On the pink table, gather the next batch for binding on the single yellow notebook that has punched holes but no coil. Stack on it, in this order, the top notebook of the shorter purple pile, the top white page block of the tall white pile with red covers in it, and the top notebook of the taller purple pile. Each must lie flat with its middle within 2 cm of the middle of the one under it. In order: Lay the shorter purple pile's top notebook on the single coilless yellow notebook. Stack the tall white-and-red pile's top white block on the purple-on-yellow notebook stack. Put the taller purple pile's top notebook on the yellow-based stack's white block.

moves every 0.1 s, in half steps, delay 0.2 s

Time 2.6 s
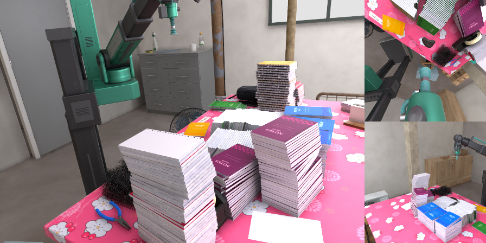C521 R493510489500600500532500405040e480473508

hold
R504506494
R509518484500502500500
R515530473500510500500
R521540464500522500500
R524548457500532500500
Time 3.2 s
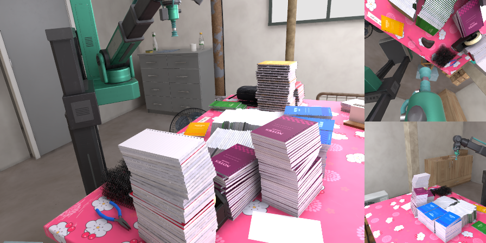C521 R494513487500600500531500405040e481474507

R527552452500536500500
R529556446500538500500
R529556446500538500500
R530556448500538500500
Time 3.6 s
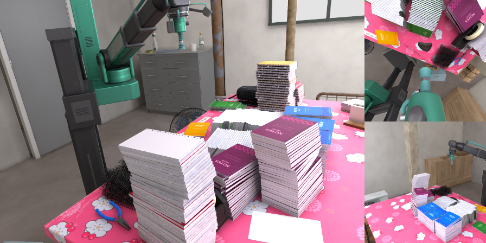C521 R499524477500600500507500400040e486482498

R530558448500540500500
R530558448500540500500
R529558446498538501500
R529556446497538499500
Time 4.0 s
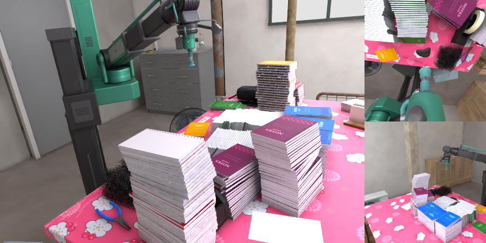C521 R506536465500600501478500402040e492493487

R530556448499540498500
R530556448500538500500
R529556446500538500500
R529558446500540500500
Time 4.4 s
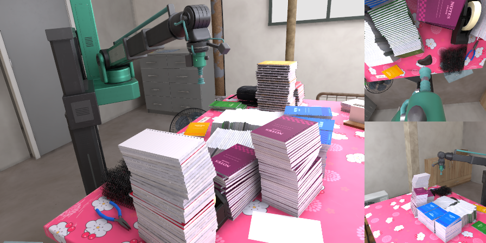C521 R512549454500600500450500413040e498504476

R528556449500538500500
R528556449500538500500
R530556448500538500500
R530558448500538500500
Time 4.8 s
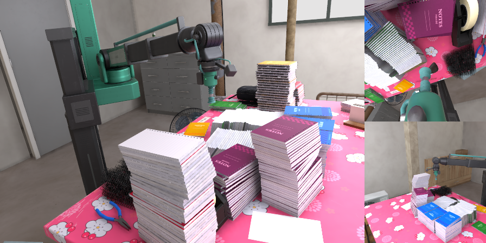C521 R518561442500600500427500431040e505515465

R528560449500538500500
R527560452500534500500
R526558454498530501500
R523556459497520499500
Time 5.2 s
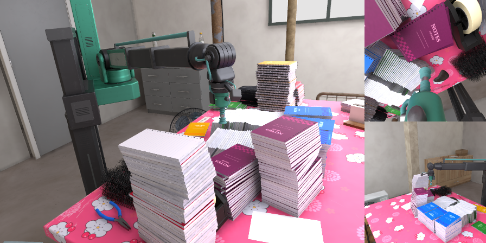C521 R525574431500600501411500455040e511526453

R518548468499508498500
R511540479
R508528486
R504516494
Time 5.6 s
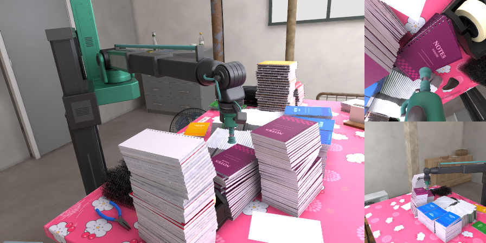C521 R529586423500600500406500466040e516537445

hold
hold
R500502500500500500460
R498518501
R498532501
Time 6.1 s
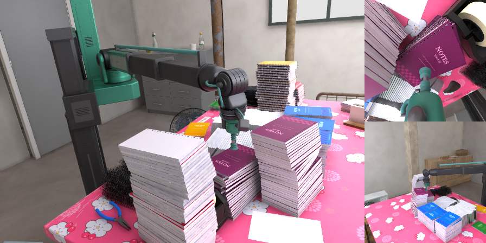C521 R530589422500600500406500466040e517541443

R498536501
R498528501
R498522501
R500516500
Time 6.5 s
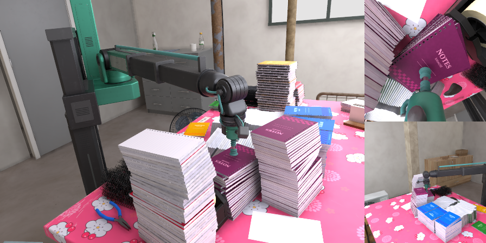C521 R530595422500600500406500466000e517546443

R500510500
hold
hold
R500490500
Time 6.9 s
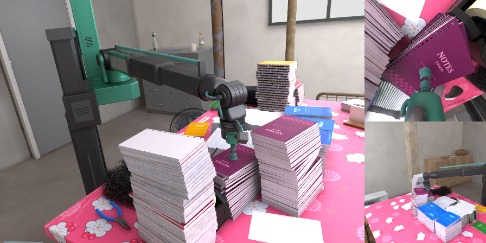C521 R529597422500600500406500466000e516548443

R500474504
R497458520
R494452536
R493460539
R495474532
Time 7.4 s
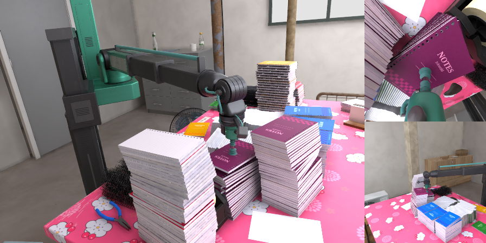C521 R529593423500600500406500466000e516544445

R498490518
R500496506
hold
hold
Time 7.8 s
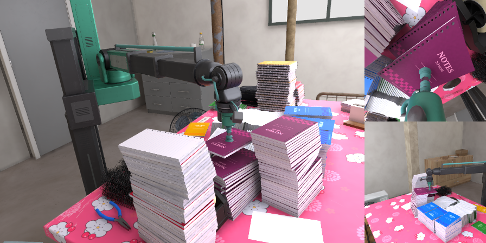C521 R528587430500600500406500466000e515539451

R497500520
R493498543
R488496564500498500500
R485496580500496500500
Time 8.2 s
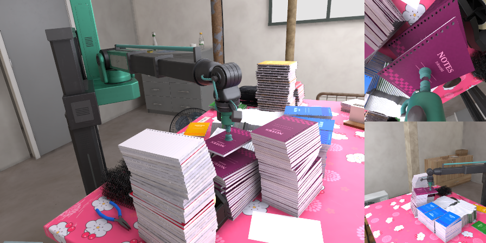C521 R528587433500600500406500466000e514538453

R483496596500492500500
R483494603500486500500
R483496609501484502500
R482496607501484502500
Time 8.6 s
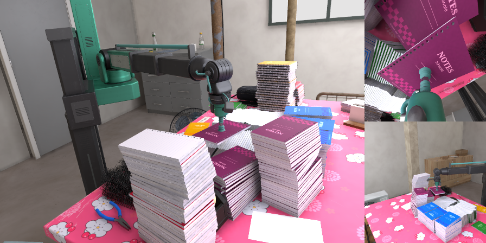C521 R524586452500600500408500461000e511538469

R480496608500482500500
R481494610502482499500
R479494610502484499500
R480496608500484500500
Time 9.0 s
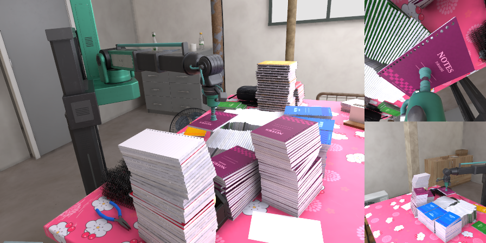C521 R520585475500600500414500450000e506537492

R481496610500482500500
R483496609500482500500
R482496607500484500500
R481496610502484499500
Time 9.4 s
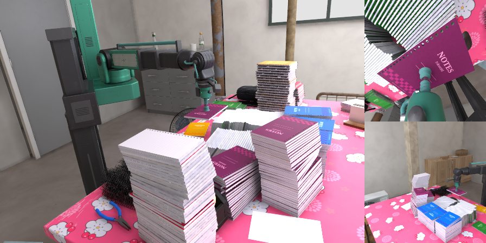C521 R516584499500600500421500439000e501536515

R481496610502484499500
R480496608500482500500
R480504608500482500500
R482514605500484500500
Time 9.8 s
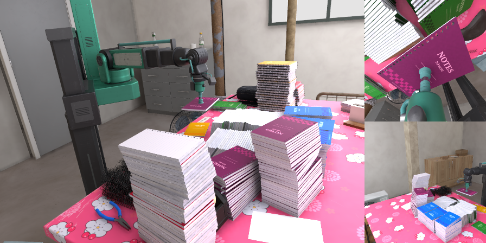C521 R512583523500600500429500430000e495536537

R483534598500484500500
R485554587503484501500
R488576566502488499500
R493592545500494500500
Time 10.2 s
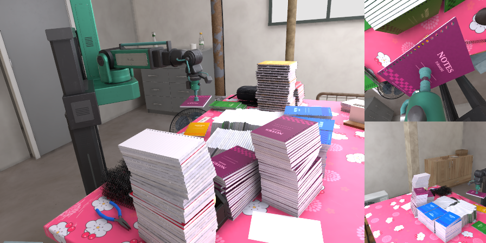C521 R508588545500600499439500421000e489539559

R496596525500498500500
R499592509
R499580503
R500570500
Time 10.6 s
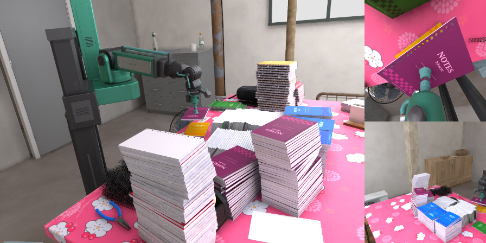C521 R507608554500600500442500418000e487554568

R500554500
R500542500
R500526500
R500516500
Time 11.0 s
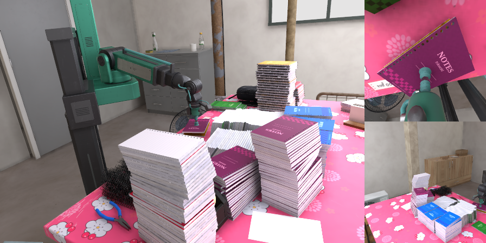C521 R507623554500600500442500419000e487567568

hold
hold
R500504500500500500530
hold
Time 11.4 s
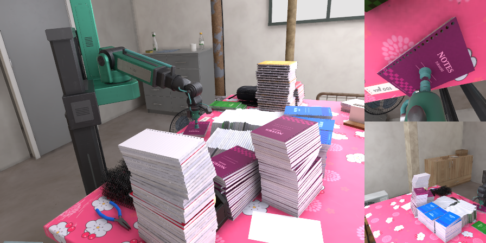C521 R507625554500600500442500419000e488570568

hold
hold
hold
hold
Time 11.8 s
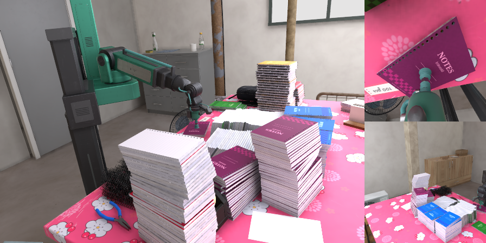C521 R507626554500600500442500419040e487570568

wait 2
R500480494
R499458485
R496436478
R496424472
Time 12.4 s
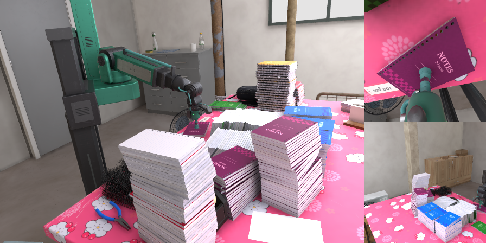C521 R507624553500600500442500419040e487569567

R495412463
R494406455
R492404443
R490412433
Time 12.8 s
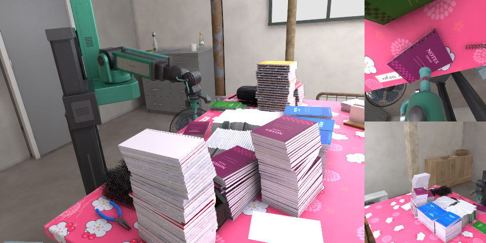C521 R506608547500600500442500418040e487556562

R490424421
R489434412
R486448405
R486458399
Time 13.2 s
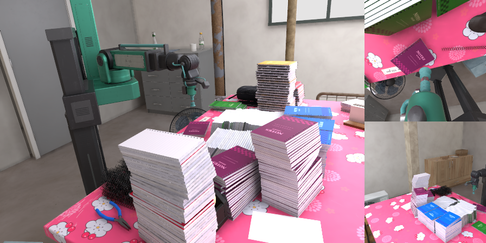C521 R504589533500600500442500419040e486540550

R486466394
R485470392
R484474395
R486476394
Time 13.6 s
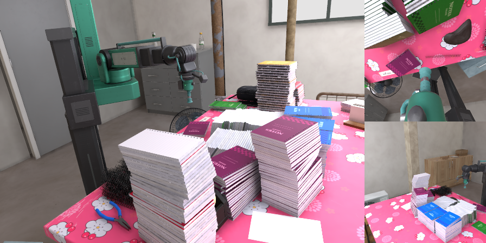C521 R501578511500600500442500419040e485532530

R485474392
R484474395
R484474395
R486474394
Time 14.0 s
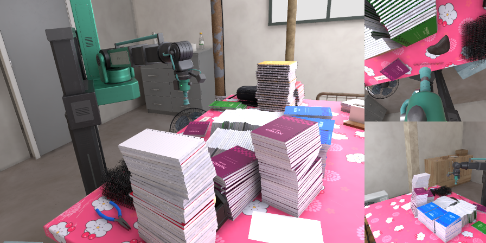C521 R497573487500600500442500418040e483527508

R485474392
R485474392
R485474392
R485474392
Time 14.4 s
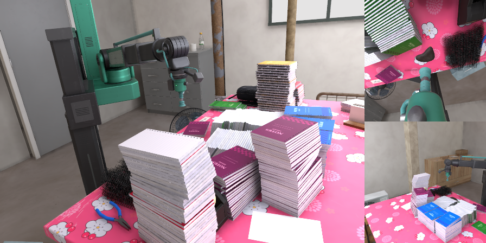C521 R494567464500600500442500419040e482522486

R485474392
R484474393
R484474395
R485474392
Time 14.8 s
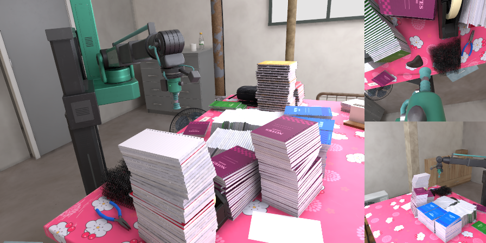C521 R490561440500600500442500419040e480516463

R485474392
R484474393
R485478392
R485484397
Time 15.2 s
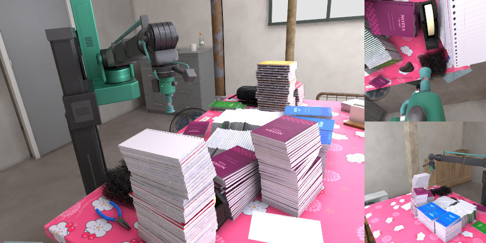C521 R487556417500600500442500419040e478511440

R489494412
R490504427
R493512452
R496516472
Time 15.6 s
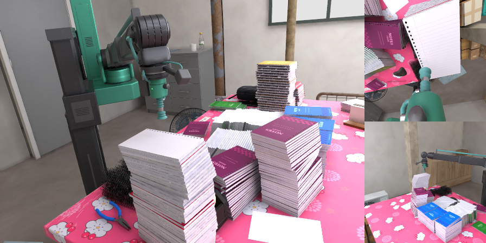C521 R484552395500600500442500418040e476508418

R500510489
R501504497
hold
hold
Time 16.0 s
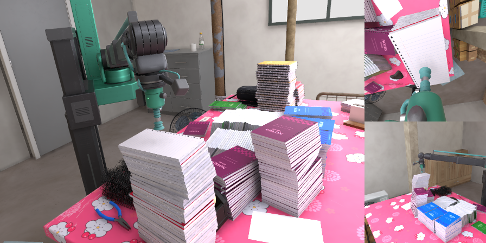C521 R483555387500600500442500419040e475510411

R500518500500500500460
R500534500
R500536500
R501528502
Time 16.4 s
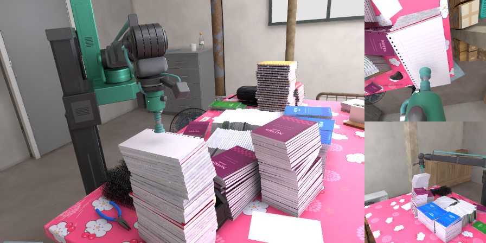C521 R483558387500600500442500419040e475511411

R499520503
R500516500
hold
hold
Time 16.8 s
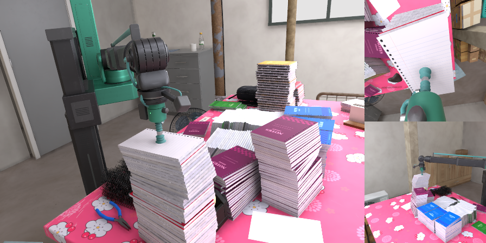C521 R483563388500600500442500419000e475517411

R499494498
R500480500
R501462508
R503450518
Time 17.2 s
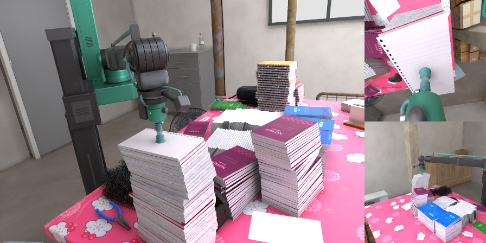C521 R483563387500600500442500419000e475517411

R504456522
R503472520
R502486510
hold
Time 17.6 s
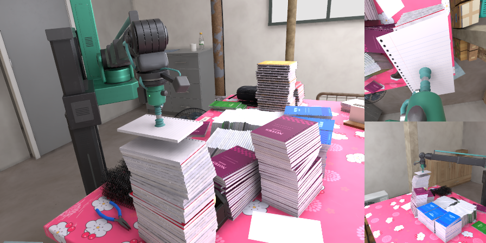C521 R483554391500600500442500419000e475510414

R500498500
hold
R501500504
R503504520
R505508541
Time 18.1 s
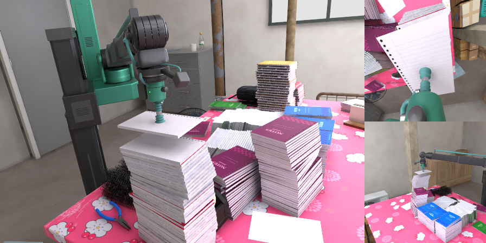C521 R483553392500600500442500419000e475508415

R509512563
R510516579
R513520593500510500500
R516520605500522500500
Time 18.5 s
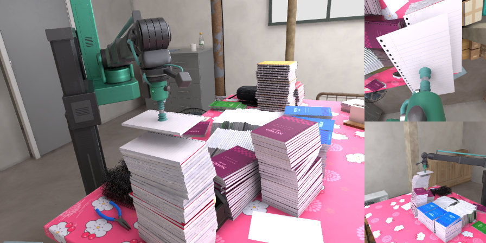C521 R484554400500600500442500418000e476510424

R516520607500528500500
R516522607500528500500
R516522607502528499500
R515522608502528499500
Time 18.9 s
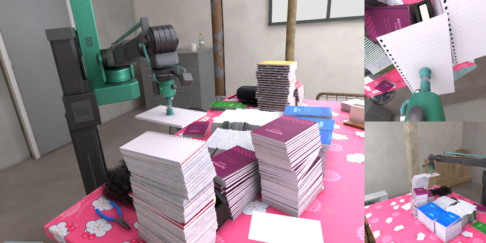C521 R488559422500600500432500427000e478514445

R515522610500528500500
R516522605500528500500
R517524609502528499500
R515522608502528499500
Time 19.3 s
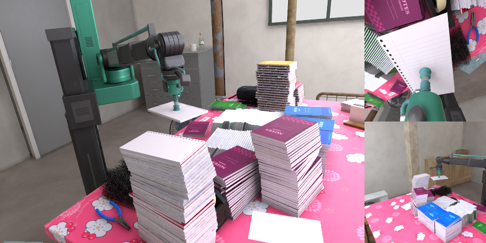C521 R491564445500600500418500443000e480518468

R514520606500528500500
R515522610500530500500
R516522605500528500500
R516522605500528500500
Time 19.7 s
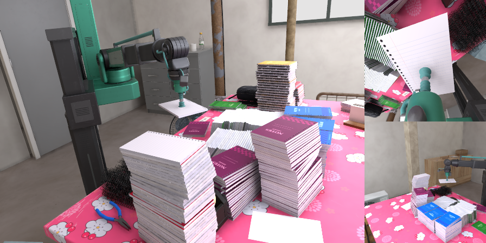C521 R495569469500600500407500462000e482523491

R516522607500528500500
R516522607502528499500
R515522608502528499500
R515522610500528500500
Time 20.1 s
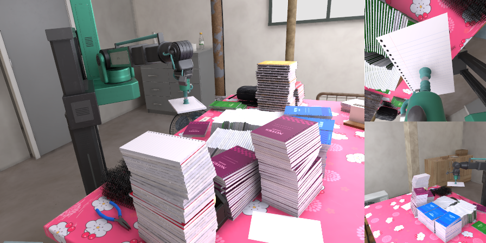C521 R498574493500600499401500483000e484528513

R515520610500528500500
R516520605502528499500
R516526605502528499500
R516532605500528500500
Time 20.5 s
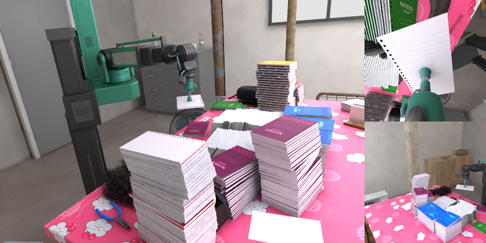C521 R502579516500600500400500504000e485532535

R514542600500526500500
R512556589502520499500
R511574575502512499500
R509586559
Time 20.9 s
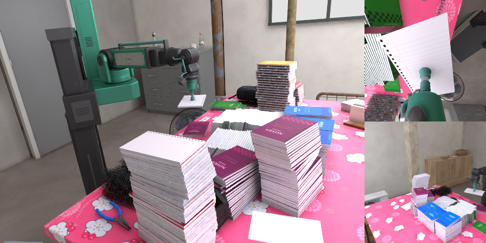C521 R505586539500600500403500525000e486538555

R507592540
R505590524
R502580510
R500570504
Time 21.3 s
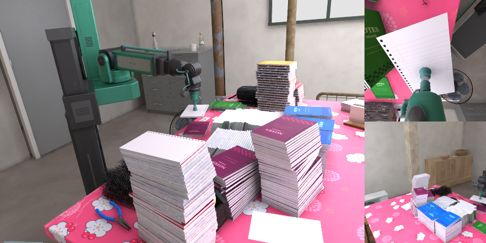C521 R507604552500600500405500530000e487553567

R500556500
R500540500
R500528500
R500516500
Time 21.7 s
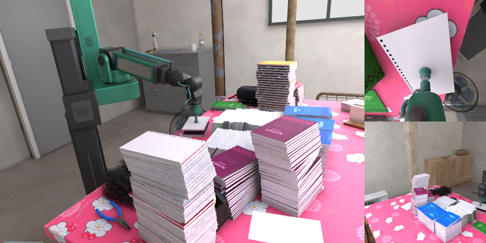C521 R507620554500600500405500530000e488565568

R500508500
hold
hold
R500502500500500500530
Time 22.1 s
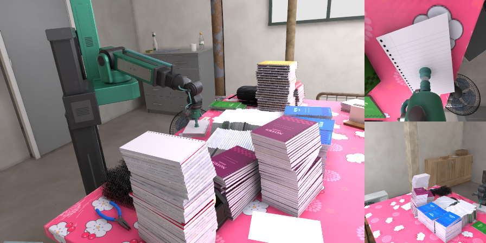C521 R507624554500600500405500530000e488569568

hold
hold
hold
hold
hold
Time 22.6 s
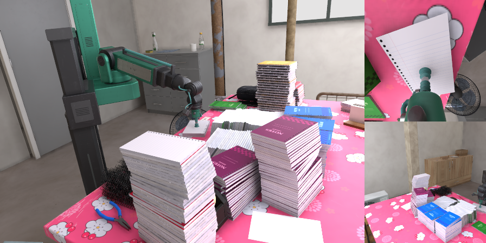C521 R507624554500600500405500530040e488569568

hold
hold
R504480492
R505458485
R508440480
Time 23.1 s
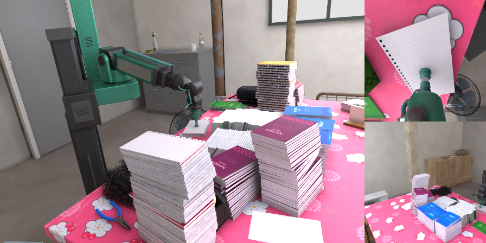C521 R507623554500600500405500530040e488569568

R512424474
R515412467
R519404459
R523408449
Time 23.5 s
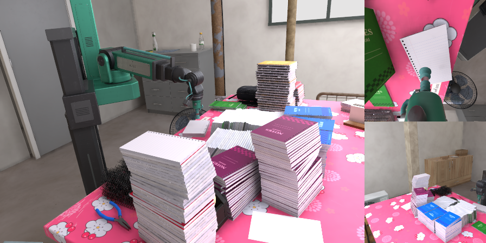C521 R510609549500600500405500530040e489559564

R527416436
R533428423
R536440418
R540452412
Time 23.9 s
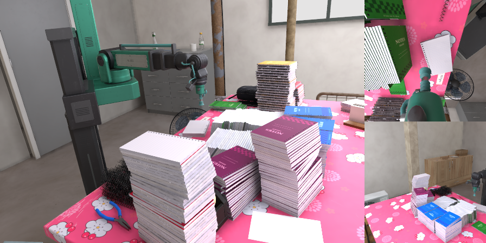C521 R515589536500600500405500530040e494542554

R542462405
R544472400
R544480400
R545482402
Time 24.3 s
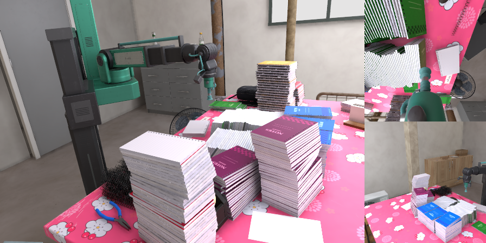C521 R524579516500600500405500530040e504533536

R546482400
R546482400
R545480398
R543480403
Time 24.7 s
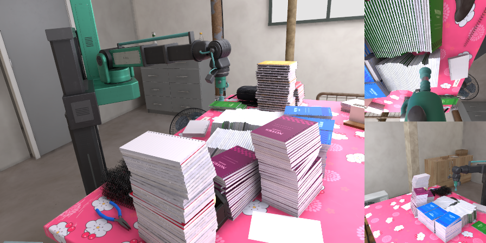C521 R533575494500600501405500530040e514529515

R544480400
R543482403
R544480400
R546480400
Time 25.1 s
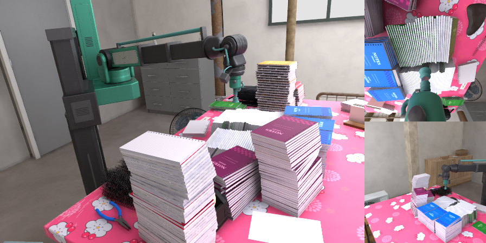C521 R543571473500600500405500530040e525525494

R545480398
R544482400
R543484403
R545486402
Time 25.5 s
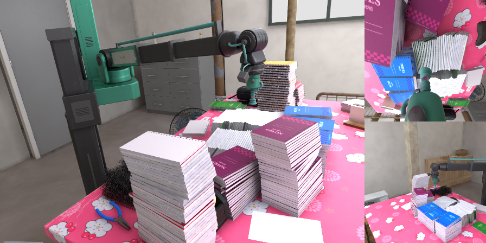C521 R552567450500600501405500530040e535521472

R542492405
R537500416
R530508431
R520516456
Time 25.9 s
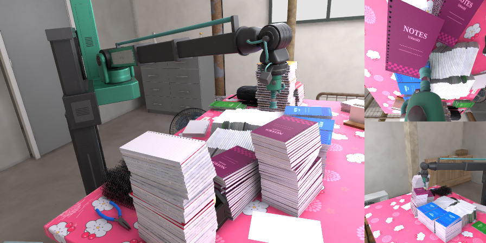C521 R561564430500600501405500530040e545518451

R511518477
R505512490
hold
hold
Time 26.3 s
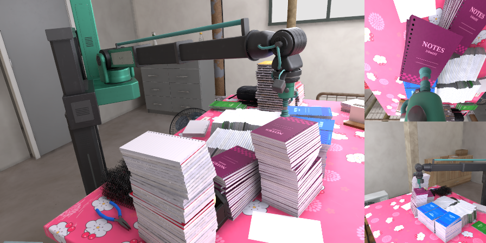C521 R565567421500600500405500530040e550521441

hold
hold
R500516500500500500460
R500534500
R502538499
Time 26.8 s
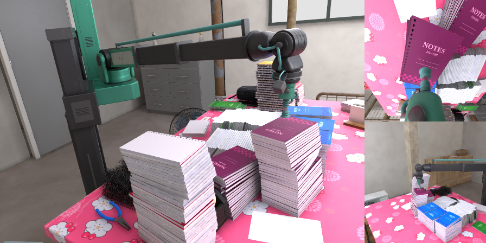C521 R565568421500600500405500530040e550521440

R501530502
R501522502
R500516500
hold
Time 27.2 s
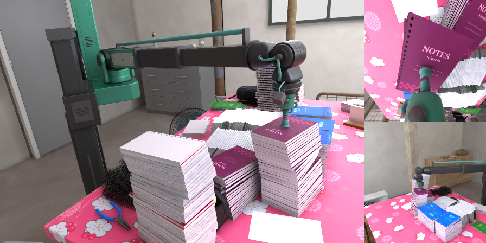C521 R565575421500600500405500530000e550528440

hold
R502494499
R500480500
R496460508
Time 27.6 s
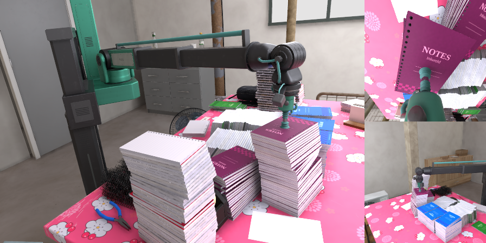C521 R565576421500600500405500530000e550529440

R491450516
R492458520
R494472517
R495486510
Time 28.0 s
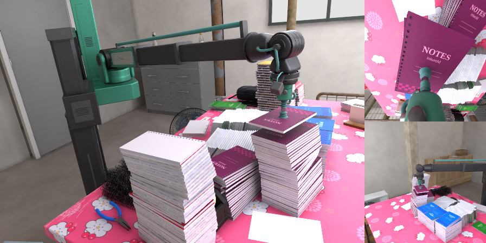C521 R564568423500600500405500530000e549522442

hold
R500500500
hold
R500500504
R492502520
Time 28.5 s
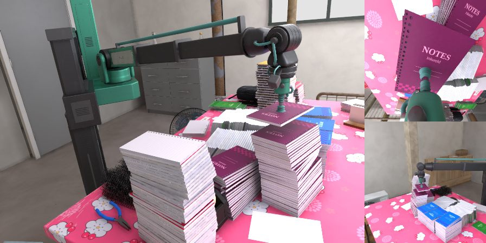C521 R564565425500600500405500530000e548519444

R482506539
R473508559
R468510574500498500500
R460512588500492500500
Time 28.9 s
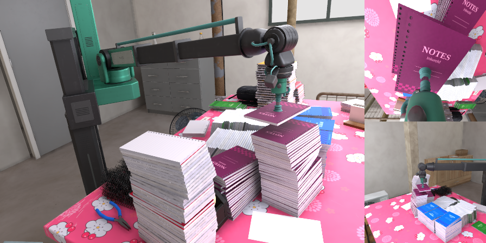C521 R562566429500600500405500530000e546520448

R457514597500486500500
R458514599500484500500
R458516599501484502500
R455516598501484502500
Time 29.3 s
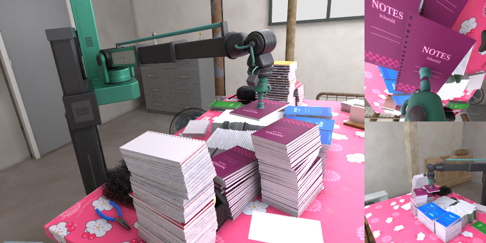C521 R554568448500600500403500524000e538522467

R454514600500484500500
R456514600500484500500
R457514602500484500500
R458514599500484500500
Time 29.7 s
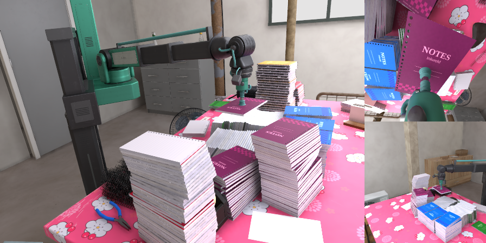C521 R544572469500600500401500512000e528526488

R456516600502484499500
R456516600502484499500
R454516600500482500500
R456514600500482500500
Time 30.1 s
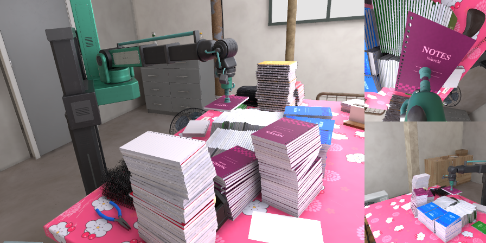C521 R535575491500600500400500500000e518529509

R456514600500484500500
R457516602501484502500
R455516602501484502500
R456518600502484499500
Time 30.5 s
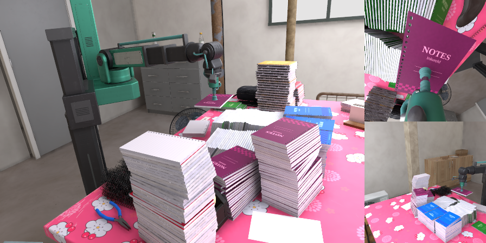C521 R525579513500600500401500487000e507532530

R455522598502484499500
R460536592500484500500
R464552586500484500500
R471568571500490500500
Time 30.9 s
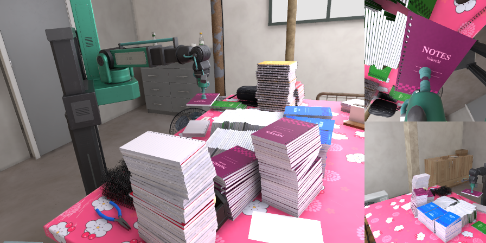C521 R516583535500600500403500475000e497536551

R476584556
R484590536
R489590523
R495580510
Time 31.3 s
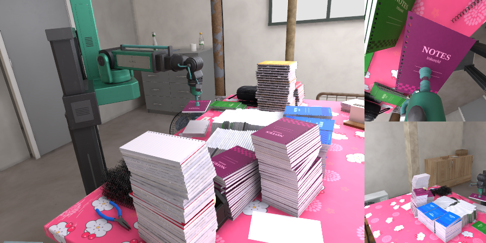C521 R509598551500600500405500467000e489548566

R499570503
R500554500
R500540500
R500528500
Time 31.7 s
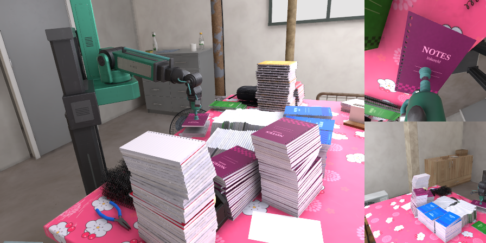C521 R507616554500600500405500468000e488562568

R500516500
R500508500
hold
hold
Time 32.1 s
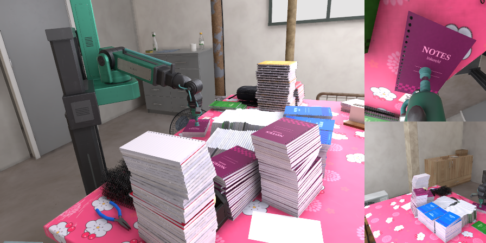C521 R508622554500600500405500468000e488567568

R500504500500500500530
hold
hold
hold
hold
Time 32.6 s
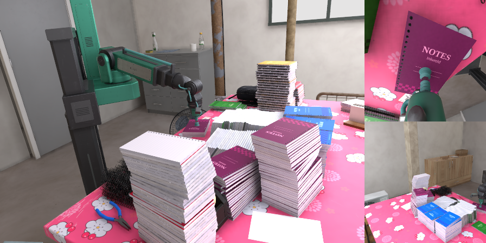C521 R508622554500600500405500468000e488568568

hold
hold
hold
R500484500
R500464500
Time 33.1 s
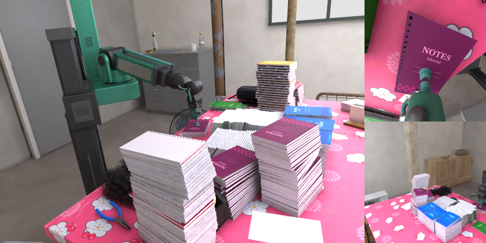C521 R507622554500600500405500468040e488568568

R500446500
R500434500
R500432500
R500434500
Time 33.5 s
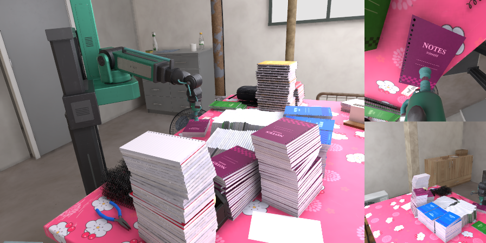C521 R508614554500600500405500468040e488562568

R500446500
R500460500
R500478500
hold
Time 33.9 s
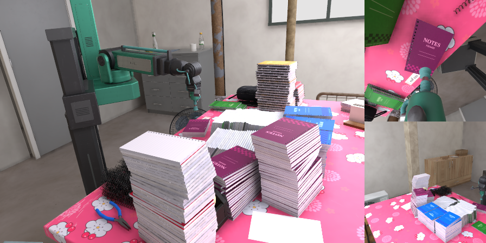C521 R507601554500600500405500468040e487551568

hold
hold
hold
hold
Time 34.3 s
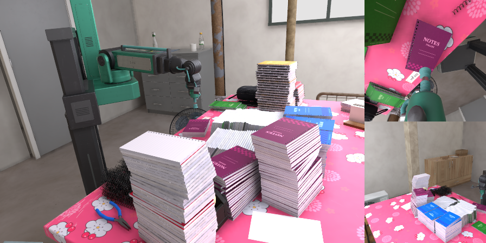C521 R507599554500600500405500468040e487549568

hold
hold
hold
hold
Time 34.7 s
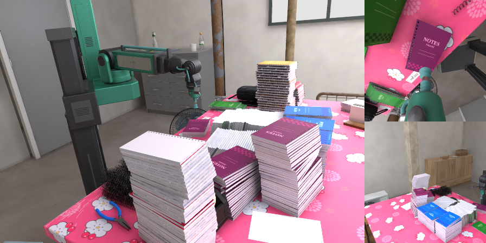C521 R507599554500600500405500468040e487549568

hold
hold
hold
hold
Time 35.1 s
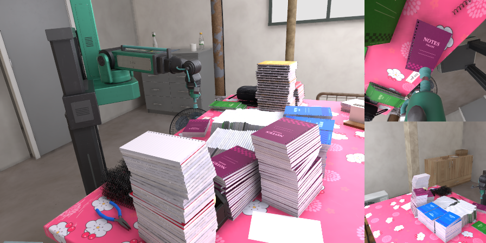C521 R507599554500600500405500468040e487549568

done
